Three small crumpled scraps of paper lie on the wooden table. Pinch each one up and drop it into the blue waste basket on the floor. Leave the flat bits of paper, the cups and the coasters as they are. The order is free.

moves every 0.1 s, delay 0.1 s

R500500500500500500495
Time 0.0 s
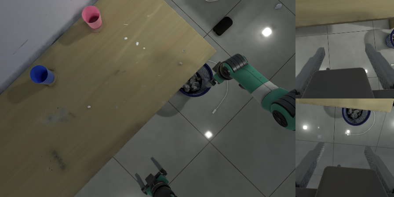C586 R569768293500600500571500571080e591664256 L494768201466588534571500571080e546670150

R498500502501500501500
R496500504503500502490
R491500509507501504500
R485499515511502507495
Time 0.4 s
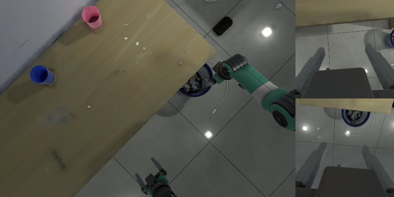C586 R568768294498600503571499571070e592665255 L494768201466588534571500571080e546670150

R479496521515502510500
R474493526518503513495
R472488527520503515500
R470484527520503516494
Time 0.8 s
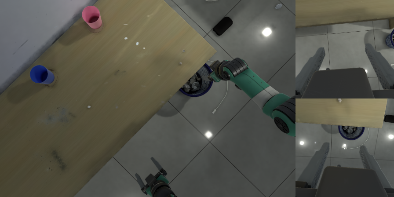C586 R561767301487597520573496568060e594667250 L494768201466588534571500571080e546670150

R470479525520503517500
R471476524520502517495
R472471521520502517500
R473467519519502518495
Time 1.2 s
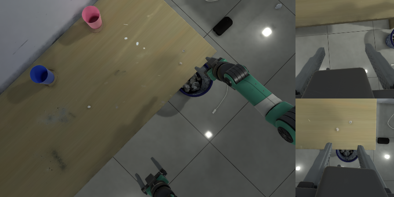C586 R552760309472587540576494565049e597669244 L494768201466588534571500571080e546670150

R474463517519502518500
R475460514518501519495
R477459512517501518500
R481461509515501517495
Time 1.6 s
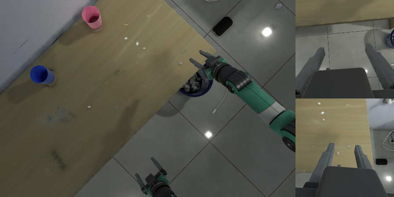C586 R544748313458571556578497563039e601670238 L494768201466588534571500571080e546670150

R485467506512501514500
R489475503509500511500
R493484501506500507500
hold
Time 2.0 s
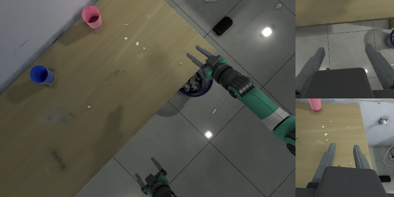C586 R540739315450558564578500562034e603671235 L494768201466588534571500571080e546670150

hold
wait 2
R500500500
L500501500
R500499501 L500503500
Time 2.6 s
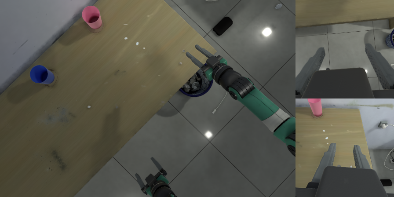C586 R540739315449557565578500562034e603671234 L494768201466588534571500571080e546670150

Re502506497 L500505500e500506500
Re504510495 L500509500e501510499
Re506515493 L500513500e501514499
Re506518492 L500516500e501517499
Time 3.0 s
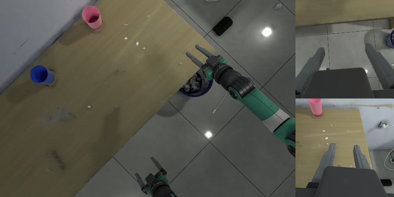C586 R540739315449557565578500562034e604673234 L494770201466588534571500571080e546672150

R500499500e507520491 L500519500e500519500
Re507523491 L500521500e500522500
Re507525491 L500524500e500524500
Re507527492 L500526500e500527500
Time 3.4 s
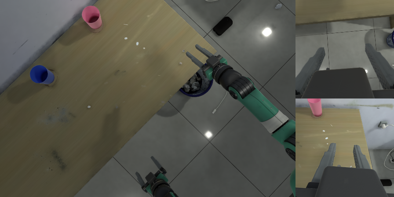C586 R540738315449557565578500562034e606680231 L494776201466588534571500571080e546679150

Re506528492 L500528500e500528500
Re506529493 L500529500e500529500
Re505529494 L500530500e499529501
Re504529495 L500531500e499529501
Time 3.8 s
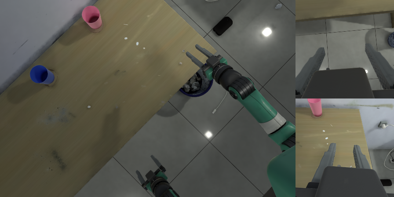C586 R540738315449557565578500562034e608688229 L494785201466588534571500571080e545687150

Re503529496 L500531500e499529501
Re503529497 L500530500e499529501
Re502529498 L500529500e500529500
Re501529498 L500527500e501529499
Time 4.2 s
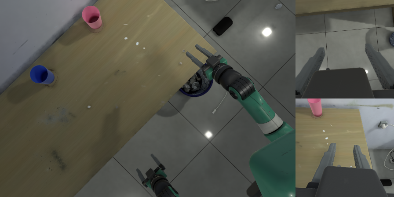C586 R540738315449557565578500562034e609697228 L494796201466588534571500571080e545696150

Re501529499 L500525500e502529498
R500501500e500526500 L500523500e502526498
Re500523500 L500521500e501522499
Re499519501 L500518500e500518500
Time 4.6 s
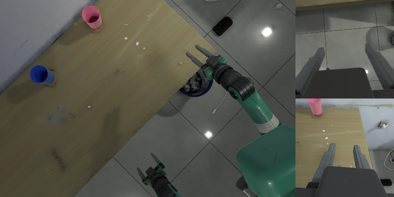C586 R540739315449557565578500562034e609706227 L494802201466588534571500571080e546705150

Re499515501 L500515500e500515500
L500511500e500511500
L500507500e500507500
L500504500
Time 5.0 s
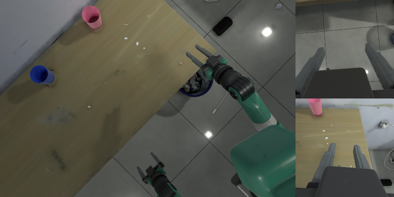C586 R540738315449557565578500562034e609710228 L494806201466588534571500571080e546709150

hold
hold
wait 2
R500503500 L500502500
R500506500e500506500 L500506500e500506500
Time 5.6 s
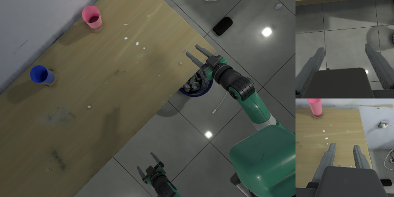C586 R540738315449557565578500562034e609710228 L494807201466588534571500571080e546709150

R500512500e500512500 L500512500e500512500
R500518500e500519500 L500518500e501519499
R500524500e500524500 L500524500e500524500
R500529500e500527500 L500529500e499527501
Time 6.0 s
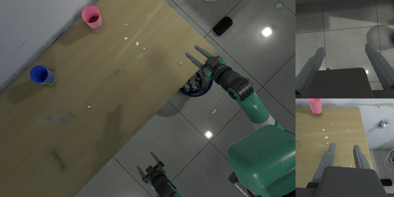C586 R540742315449557565578500562034e609714228 L494810201466588534571500571080e546714150

R500534500e501529499 L500534500e497529503
R500534500e501529499 L500534500e497530503
R500532500e500529499 L500532500e498530502
R500530500e500529500 L500530500e499529501
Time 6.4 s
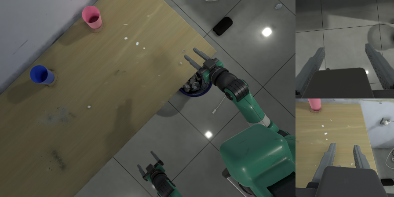C586 R540752315449557565578500562034e609723228 L494820201466588534571500571080e545723151

R500530500e500529500 L500530500e500529500
R500530500e500529500 L500530500e500529500
R500529500e500529500 L500529500e500529500
R500528500e500529500 L500528500e501529499
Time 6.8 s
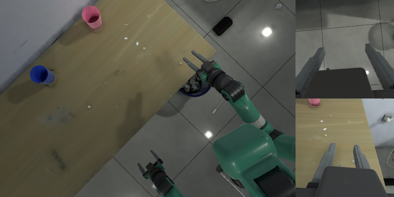C586 R540762315449557565578500562034e609732228 L494830201466588534571500571080e545732151

R500528500e500529500 L500529500e501529499
R500530500e500530500 L500530499e500530500
R500529500e500530500 L500529499e501530499
R500530500e500530500 L500529500e500530500
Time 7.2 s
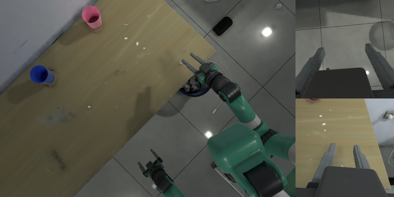C586 R540771315449557565578500562034e609741228 L494839201466588534571500571080e545741151

R500530500e500530500 L500530500e500530500
R500530500e500530500 L500530500e500530500
R500530500e500530500 L500530500e500530500
R500530500e500530500 L500530500e500530500
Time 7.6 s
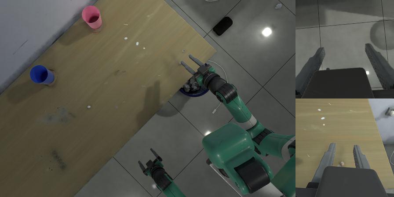C586 R540780315449557565578500562034e609751228 L494848201466588534571500571080e545750151

R500529500e500530500 L501529500e500530499
R500530500e500530500 L500530500e500530500
R500530500e500530500 L500530500e500530500
R500530500e500530500 L500530500e500530500
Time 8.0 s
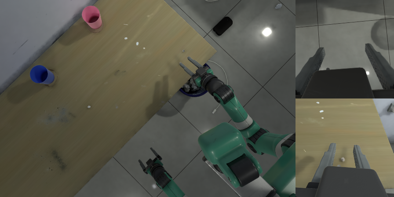C586 R540789315449557565578500562034e609760228 L494857201466588534571500571080e545759151

R500528500e500530500 L500528500e501530499
R500525500e500530500 L500525500e503529497
R500520500e500527500 L500521500e504526496
R500514500e500520500 L500515500e503519497
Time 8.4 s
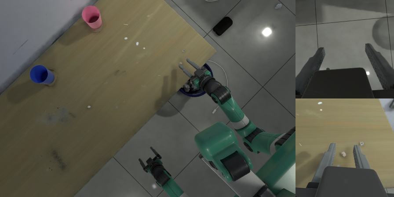C586 R540798315449557565578500562034e609769228 L494866201466588534571500571080e545768150

R500508500
hold
hold
hold
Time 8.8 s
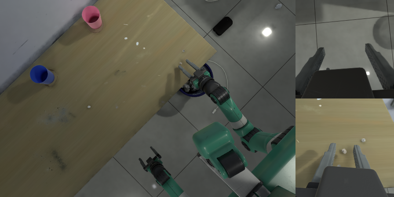C586 R540800315449557565578500562034e609772228 L494868201466588534571500571080e546771150

hold
R500502500
R498506502499500499500
R496512505497500498500
R494519508496500496500
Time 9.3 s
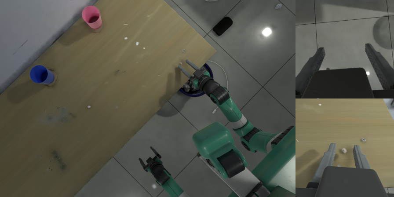C586 R539802316449558564578500562034e608772228 L494868201466588534571500571080e546771150

R493522510494500495500
R495519508495500495500
R496512505496500496500
R499507502497500498500
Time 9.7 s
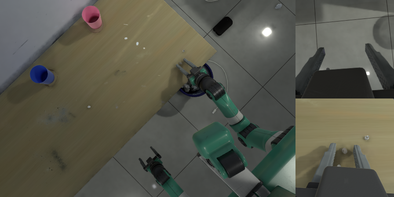C586 R537807318452563561578500562034e605772233 L494868201466588534571500571080e546771150

hold
R500502500 L500500500
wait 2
R500501500500500500472
hold
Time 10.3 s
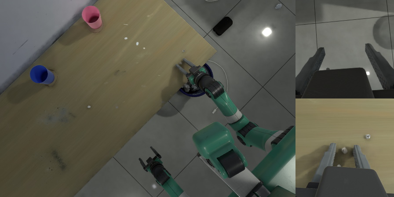C586 R537808318453565560578500562034e604772234 L494868201466588534571500571080e546771150

hold
hold
hold
hold
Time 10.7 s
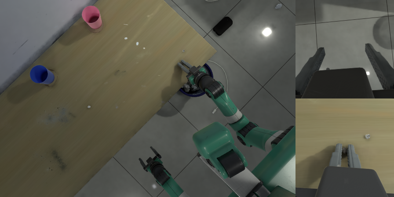C586 R537808318453564560578500562007e604772233 L494868201466588534571500571080e546771150

hold
hold
R500495500502501501497
R502489500503501503500
R511476499506503505504
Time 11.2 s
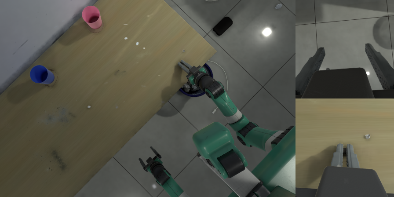C586 R537808318453564561579500562007e604772233 L494868201466588534571500571080e546771150

R525467498508505506500
R544470496507509504500
R561480494504512502500
R572492494501515500500
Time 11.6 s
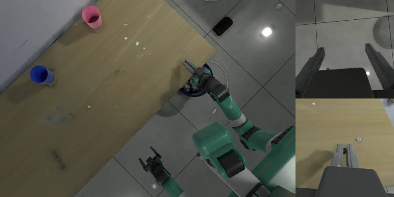C586 R546799318453557567582500557006e610772225 L494868201466588534571500571080e546771150

R577502494499517499500
R574517494499517499500
R568532494498517499500
R554550495498514499500
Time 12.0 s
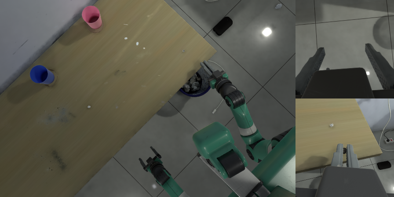C586 R568800316465557574590500543006e614770213 L494868201466588534571500571080e546771150

R539563497497512498500
R524572498496508498500
R513576499495506498500
R506577499494503498500
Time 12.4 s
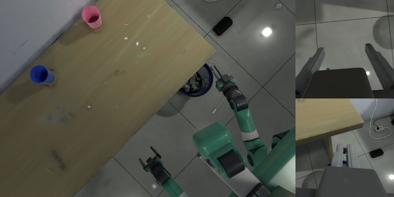C586 R580819315475560576595500532006e613770211 L494868201466588534571500571080e546771150

R503578499494502498500
R502578499493501497500
R501578499493501497500
R501572499493500497500
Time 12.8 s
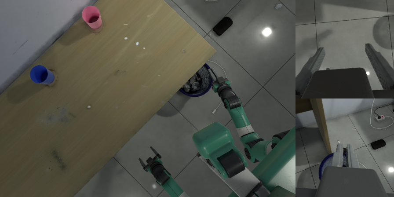C586 R581843315478565573596500529006e610771222 L494868201466588534571500571080e546771150

R500564498493500498500
R498549497494499499500
R500535497495500499500
R501520498
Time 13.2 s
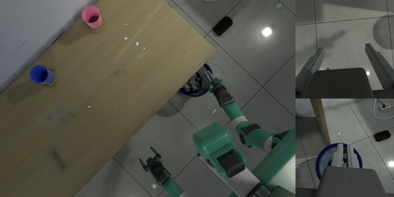C586 R581862315479569569595500530006e605771237 L494868201466588534571500571080e546771150

hold
R501504499
hold
hold
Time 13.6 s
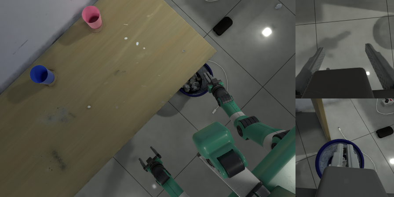C586 R581866314479571567595500530006e604771240 L494868201466588534571500571080e546771150

hold
hold
R500500500500501500528
hold
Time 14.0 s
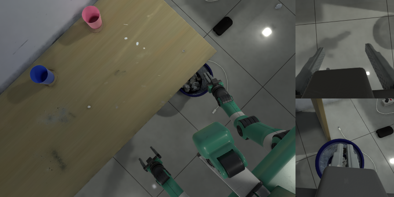C586 R581866314479571567596500530006e604771240 L494868201466588534571500571080e546771150

hold
hold
hold
hold
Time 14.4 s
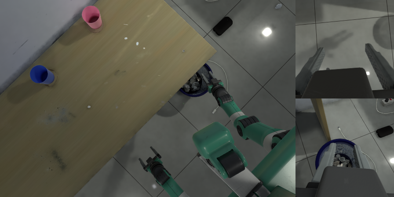C586 R581866314479571567596500529034e604771240 L494868201466588534571500571080e546771150

hold
R501497500501500499500
R500494500501500500500
R499491499501499500500
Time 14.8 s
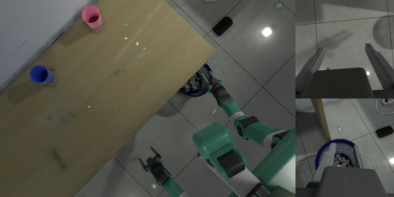C586 R581865315479571568596500529034e605771239 L494868201466588534571500571080e546771150

R499486499501500500500
R500471500502500500500
R500454500504500501500
R500438499505500501500
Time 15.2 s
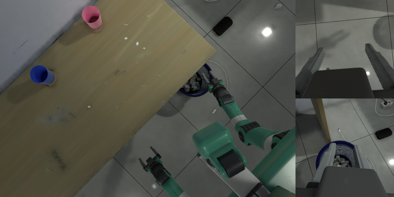C586 R581858315479570569596500530034e607772230 L494868201466588534571500571080e546771150

R500428499506500502500
R500423499506500502500
R499421500506499502500
R499421500506499502500
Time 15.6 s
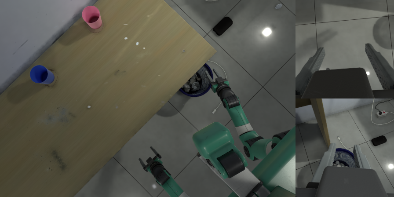C586 R581836314478565572596500530034e612771216 L494868201466588534571500571080e546771150

R496421501506497502500
R488423504506496502500
R477428509506493502500
R461440515505491502500
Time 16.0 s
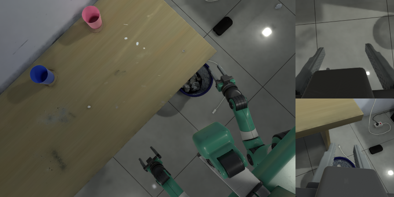C586 R579812315474561575594499533034e614769211 L494868201466588534571500571080e546771150

R447453521505488502500
R436471525503487502500
R432486527502487502500
R434496526501488501500
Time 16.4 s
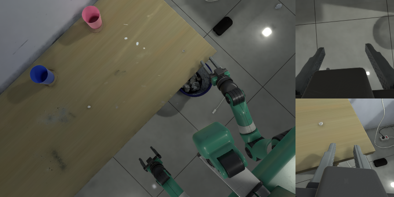C586 R561800322464557574590500544034e611772223 L494868201466588534571500571080e546771150

R442501523500490500500
R455502517499493499500
R469503512499495499500
R483502506
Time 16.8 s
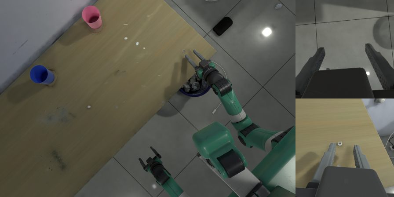C586 R546801329458558570585499552034e604772234 L494868201466588534571500571080e546771150

hold
hold
hold
R500501501
R498504504498500500500
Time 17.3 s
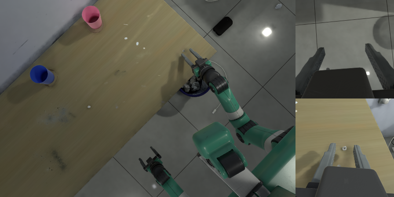C586 R544801329457558569585499553034e603771236 L494868201466588534571500571080e546771150

R496508507496500499500
R493514511494500497500
R492517513494500496500
R493517511494500497500
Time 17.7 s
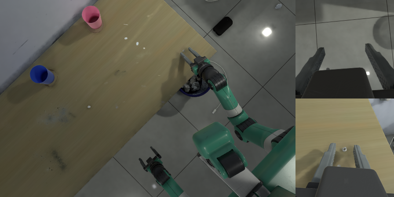C586 R542804332458562566585500553034e601771240 L494868201466588534571500571080e546771150

R495514507496500498500
R498509504497500499500
R499506502
hold
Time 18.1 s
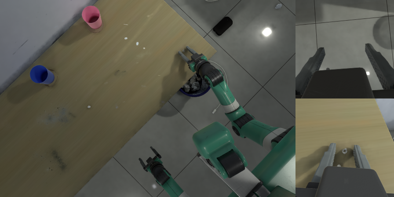C586 R541808334459565564585501553034e599770243 L494868201466588534571500571080e546771150

hold
hold
R500500500500500500472
hold
hold
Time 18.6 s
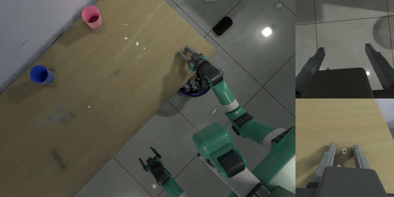C586 R541808334459565564585501553020e599770243 L494868201466588534571500571080e546771150

hold
hold
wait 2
R500500500500500500497
R500500500500500500504
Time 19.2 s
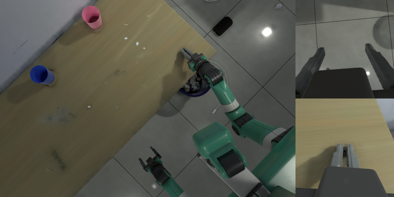C586 R541808334459565564585501553007e599770243 L494868201466588534571500571080e546771150

hold
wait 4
R500495500502500501500
R502489499504500502500
R510477494507501504500
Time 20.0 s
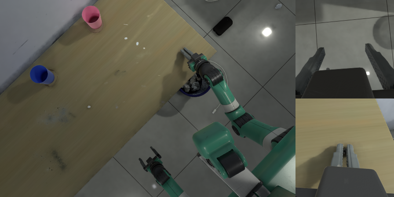C586 R541808334459565564585501553007e599770243 L494868201466588534571500571080e546771150

R521468489509503505500
R538471480508506505500
R553479473506508503500
R564491468503510501500
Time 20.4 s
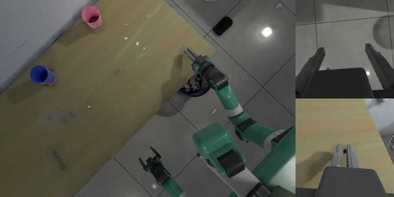C586 R548799330458557571586500550007e606772233 L494868201466588534571500571080e546771150

R569501466501511500500
R567515466499512499500
R562530469498512499500
R550547475497510499500
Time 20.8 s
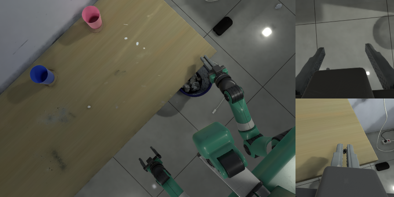C586 R568800320466556575591500541007e613771216 L494868201466588534571500571080e546771150

R538561481496508498500
R524570489496506498500
R513576494495505498500
R506578497494503498500
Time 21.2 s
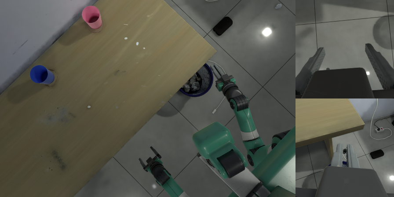C586 R580818314474560576594500533007e613769211 L494868201466588534571500571080e546771150

R503579499494502497500
R501579499493501497500
R501579499493500497500
R500574499493500498500
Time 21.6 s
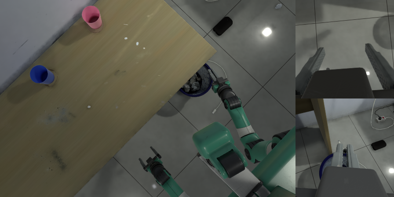C586 R581843314477564573595500531007e610771221 L494868201466588534571500571080e546771150

R501566499493500498500
R501550498494500498500
R501535498495500498500
R501521497
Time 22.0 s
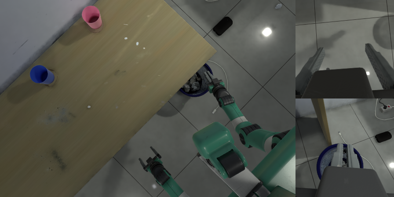C586 R580862315478569569595500531007e605771237 L494868201466588534571500571080e546771150

hold
hold
hold
hold
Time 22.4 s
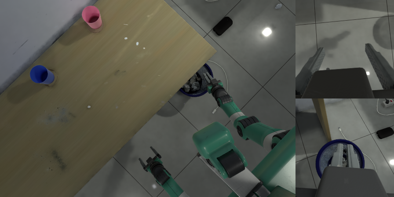C586 R581866314479571567595500531007e604771240 L494868201466588534571500571080e546771150

hold
R500500500500500500527
hold
hold
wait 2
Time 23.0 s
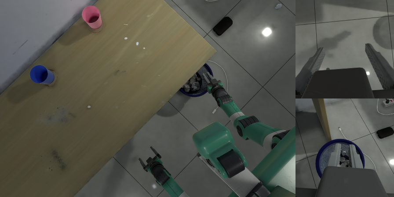C586 R581866314479571567595500531030e604771240 L494868201466588534571500571080e546771150

hold
R500499500
R500493500
R501485501501500500500
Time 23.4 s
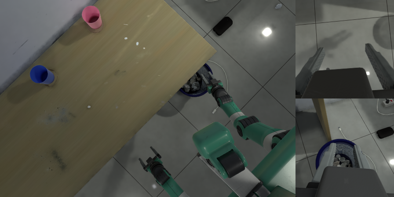C586 R581866314479571567595500531034e604771239 L494868201466588534571500571080e546771150

R501469500503500501500
R501453500504500501500
R500438499505500502500
R500428499506499502500
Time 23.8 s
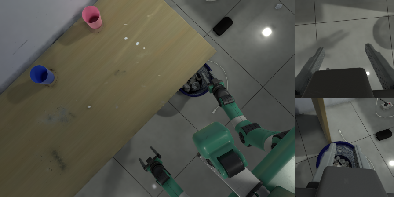C586 R581856314478569569595500531034e608772227 L494868201466588534571500571080e546771150

R500422499507499502500
R500420500507499502500
R499420500506498502500
R496421501506497503500
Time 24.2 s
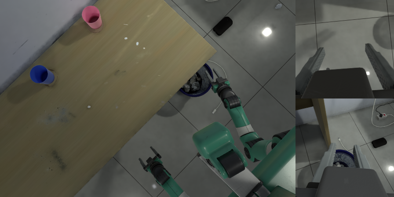C586 R581833314476564573595499532034e612770213 L494868201466588534571500571080e546771150

R488423502505495502500
R477427504505493502500
R461437507504490502500
R447449510503487502500
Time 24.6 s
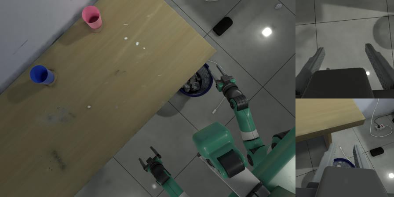C586 R577810314471560575593499536034e614770211 L494868201466588534571500571080e546771150

R434466512503485502500
R426480513502484501500
R422492513502484502500
R421498512502485501500
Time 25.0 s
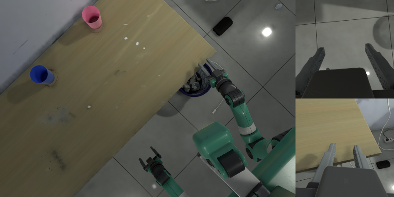C586 R557799318459557571587500550034e611772223 L494868201466588534571500571080e546771150

R421501513501485501500
R421502512500486501500
R421502513499486500500
R421503513499487500500
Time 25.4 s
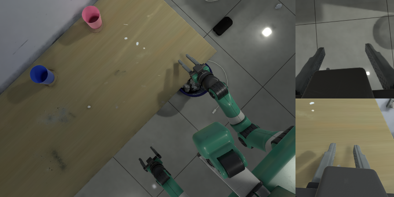C586 R533799323449556565578500562034e601771237 L494868201466588534571500571080e546771150

R421503513498488499500
R423503513498490498500
R429502513497492498500
R438502511497494497500
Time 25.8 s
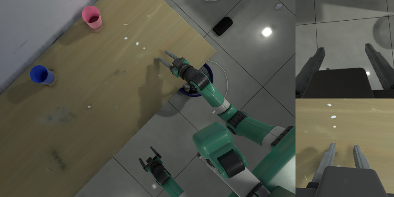C586 R509800327442558557570500571034e586766250 L494868201466588534571500571080e546771150

R452502508498495498500
R467501505498497498500
R482501503
hold
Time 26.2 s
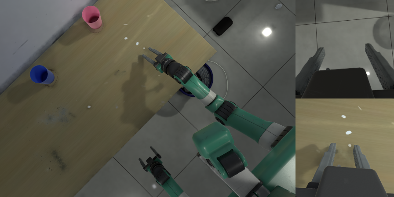C586 R494800330441561553566500575034e576759257 L494868201466588534571500571080e546771150

hold
hold
hold
B500500501
B500502508
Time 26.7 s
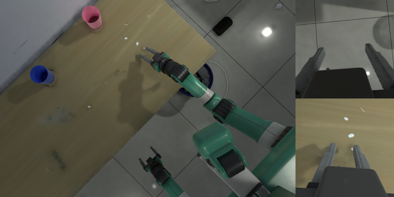C586 R493800330441561552566500575034e575758257 L494868201466588534571500571080e546771150

B500506522
B500510538
B499514552
R499500499 B499517563
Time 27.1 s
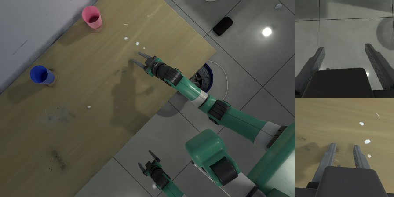C586 R478800319436561546559500581034e567758255 L491868191463588530564500577080e548771145

B499518571
B499519574
B499519573
B499518569
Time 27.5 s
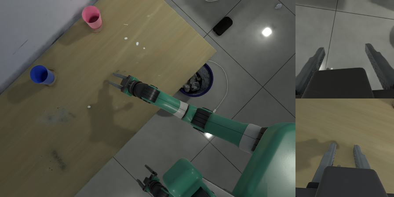C586 R449800290428561532541500591034e549758246 L488868168457588522546500589080e553771134

B499516561
B499513549
B499509534
B500504517
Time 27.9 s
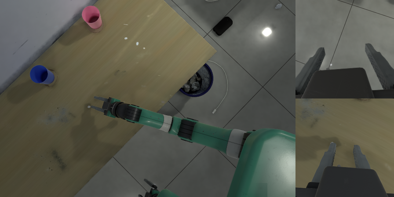C586 R432800266424561521527500596034e538758238 L490868151455588515533500595080e559771128

hold
hold
hold
hold
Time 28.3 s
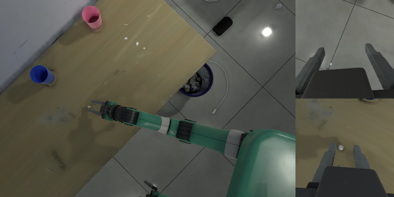C586 R431800266423561520526500597034e538758237 L490868151455588515532500595080e559771128

hold
hold
R496504500
R491509499
R485515498500499501500
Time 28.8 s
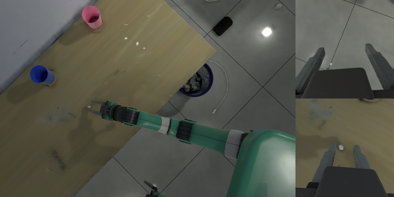C586 R431801266423561520526500597034e537758237 L490868151455588515532500595080e559771128

R483519498
R486518499
R491514500501499501500
R495509500
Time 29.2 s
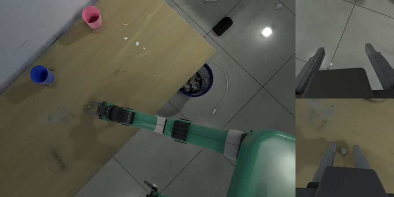C586 R426806265423560520525500597034e531753238 L490868151454588515532500595080e559771128

R498506500
R499503500500500500500
hold
R500500500
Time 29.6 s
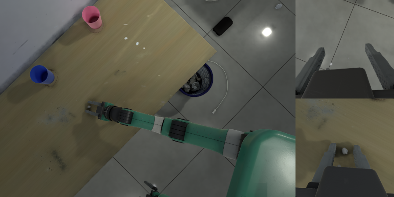C586 R425808265422560520524500597034e530752239 L490868151454588515532500595080e559771128

R500500500500500500472
hold
hold
hold
hold
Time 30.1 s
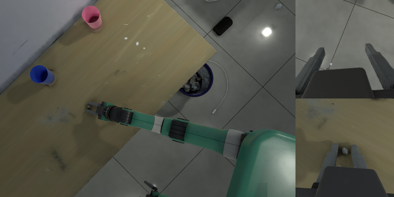C586 R425808265422560520524500597012e530752239 L490868151455588515532500595080e559771128

hold
hold
hold
R500493500500500500497
R503485501500501501500
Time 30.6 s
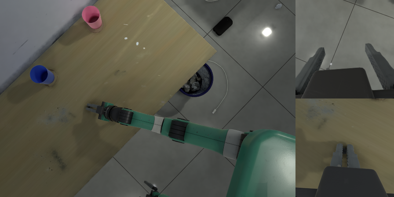C586 R425808265422560520524500597008e530752239 L490868151455588515532500595080e559771128

R513474505500502502500
R528468509500503503500
R547473515501505503500
R562482519501506503500
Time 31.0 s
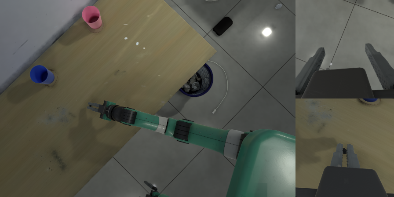C586 R432800267422558522527500596007e539759237 L490868151455588515532500595080e559771128

R571492522501508502500
R575497524501509502500
R576499525501511502500
R577500525501512502500
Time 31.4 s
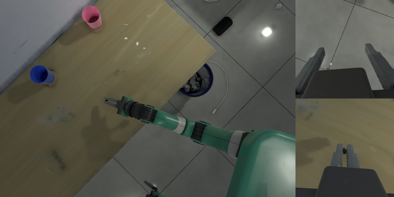C586 R454797274423556529535500594007e558768234 L490868151455588515532500595080e559771128

R578501525500513501500
R578501525500514501500
R578501526500515500500
R578500526500516500500
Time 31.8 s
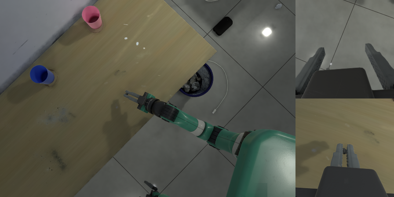C586 R478797282427555540548500588007e576772228 L490868151455588515532500595080e559771128

R579500526500518499500
R579501526500519499500
R580501526499521499500
R580501526499522499500
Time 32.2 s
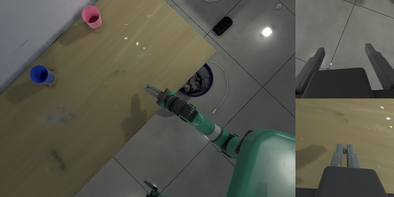C586 R502797289436556552564500577007e588771219 L490868151455588515532500595080e559771128

R581501526499523499500
R581501527499524498500
R581501527499526498500
R582501527499527499500
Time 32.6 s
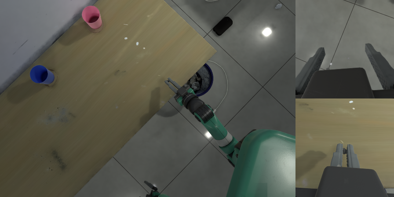C586 R527797297451558565580501560007e593768208 L490868151455588515532500595080e559771128

R582501527499527499500
R583501527499527499500
R582503527499527499500
R582507526499526499500
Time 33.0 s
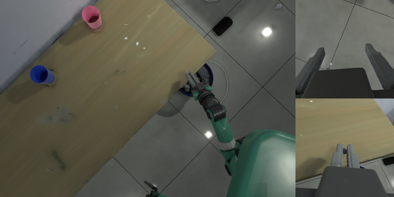C586 R551798305471559575593501536007e587767201 L490868151455588515532500595080e559771128

R579517525499524499500
R573530523498522499500
R561546519498519499500
R547560514497516499500
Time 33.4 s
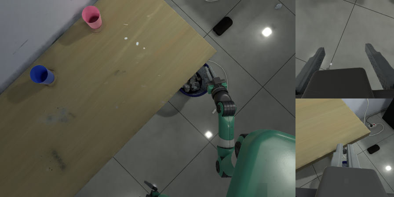C586 R575807313491560579599501511007e578768202 L490868151455588515532500595080e559771128

R531571509496513499500
R518577504495510499500
R509580502495508499500
R504582500495506499500
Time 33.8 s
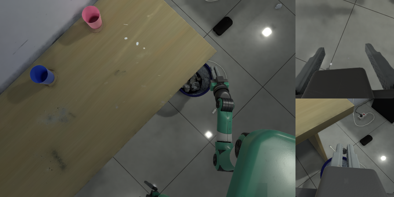C586 R581827315499563577600500501007e578770209 L490868151455588515532500595080e559771128

R501582499494504500500
R500580499494502500500
R500574499494501500500
R500566499494501500500
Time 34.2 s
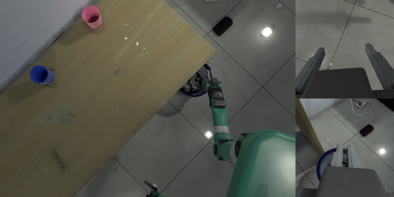C586 R582852315502567574600500498007e579772221 L490868151455588515532500595080e559771128

R500551498
R500536498496500500500
R500521497
hold
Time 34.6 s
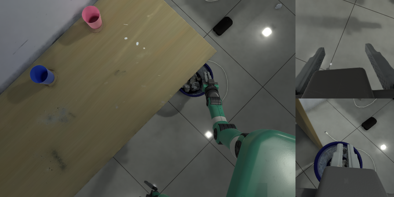C586 R581865315502570571600500497007e579771236 L490868151455588515532500595080e559771128

hold
hold
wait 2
R500500500499500500527
hold
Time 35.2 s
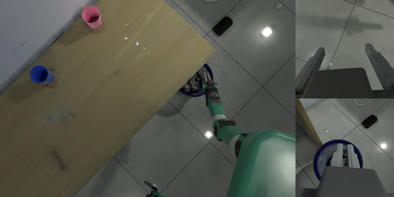C586 R582866314502571571600500497007e580771237 L490868151455588515532500595080e559771128

hold
hold
hold
hold
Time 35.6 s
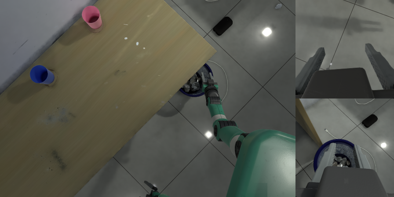C586 R582866314502571570600500497034e580771237 L490868151455588515532500595080e559771128

R500499499500500500540
R500496496500500500540
R500490490500500500531
R500483482
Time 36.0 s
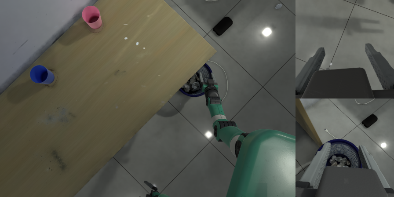C586 R581865314502571570600500497070e579771234 L490868151455588515532500595080e559771128

R500477476
R500474474
R500475477
R500481483501500500500
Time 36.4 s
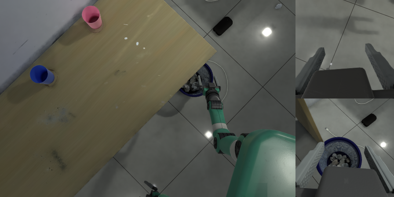C586 R581859307502571570600500497080e579771219 L490868151454588515532500595080e559771128

R500487489
hold
hold
hold
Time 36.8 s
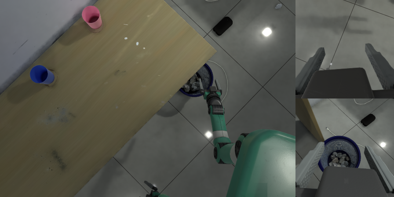C586 R581855303502571570600500497080e579771213 L490868151454588515532500595080e559771128

hold
hold
hold
hold
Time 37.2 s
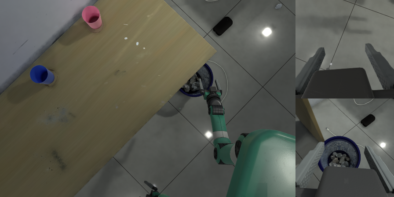C586 R581855303502571571600500497080e579771213 L490868151454588515532500595080e559771128

hold
hold
hold
hold
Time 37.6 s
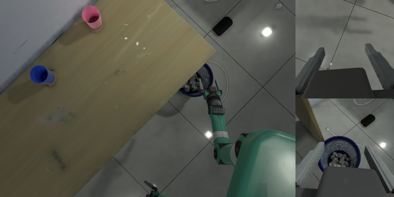C586 R581855303502571571600500497080e579771213 L490868151455588515532500595080e559771128

done
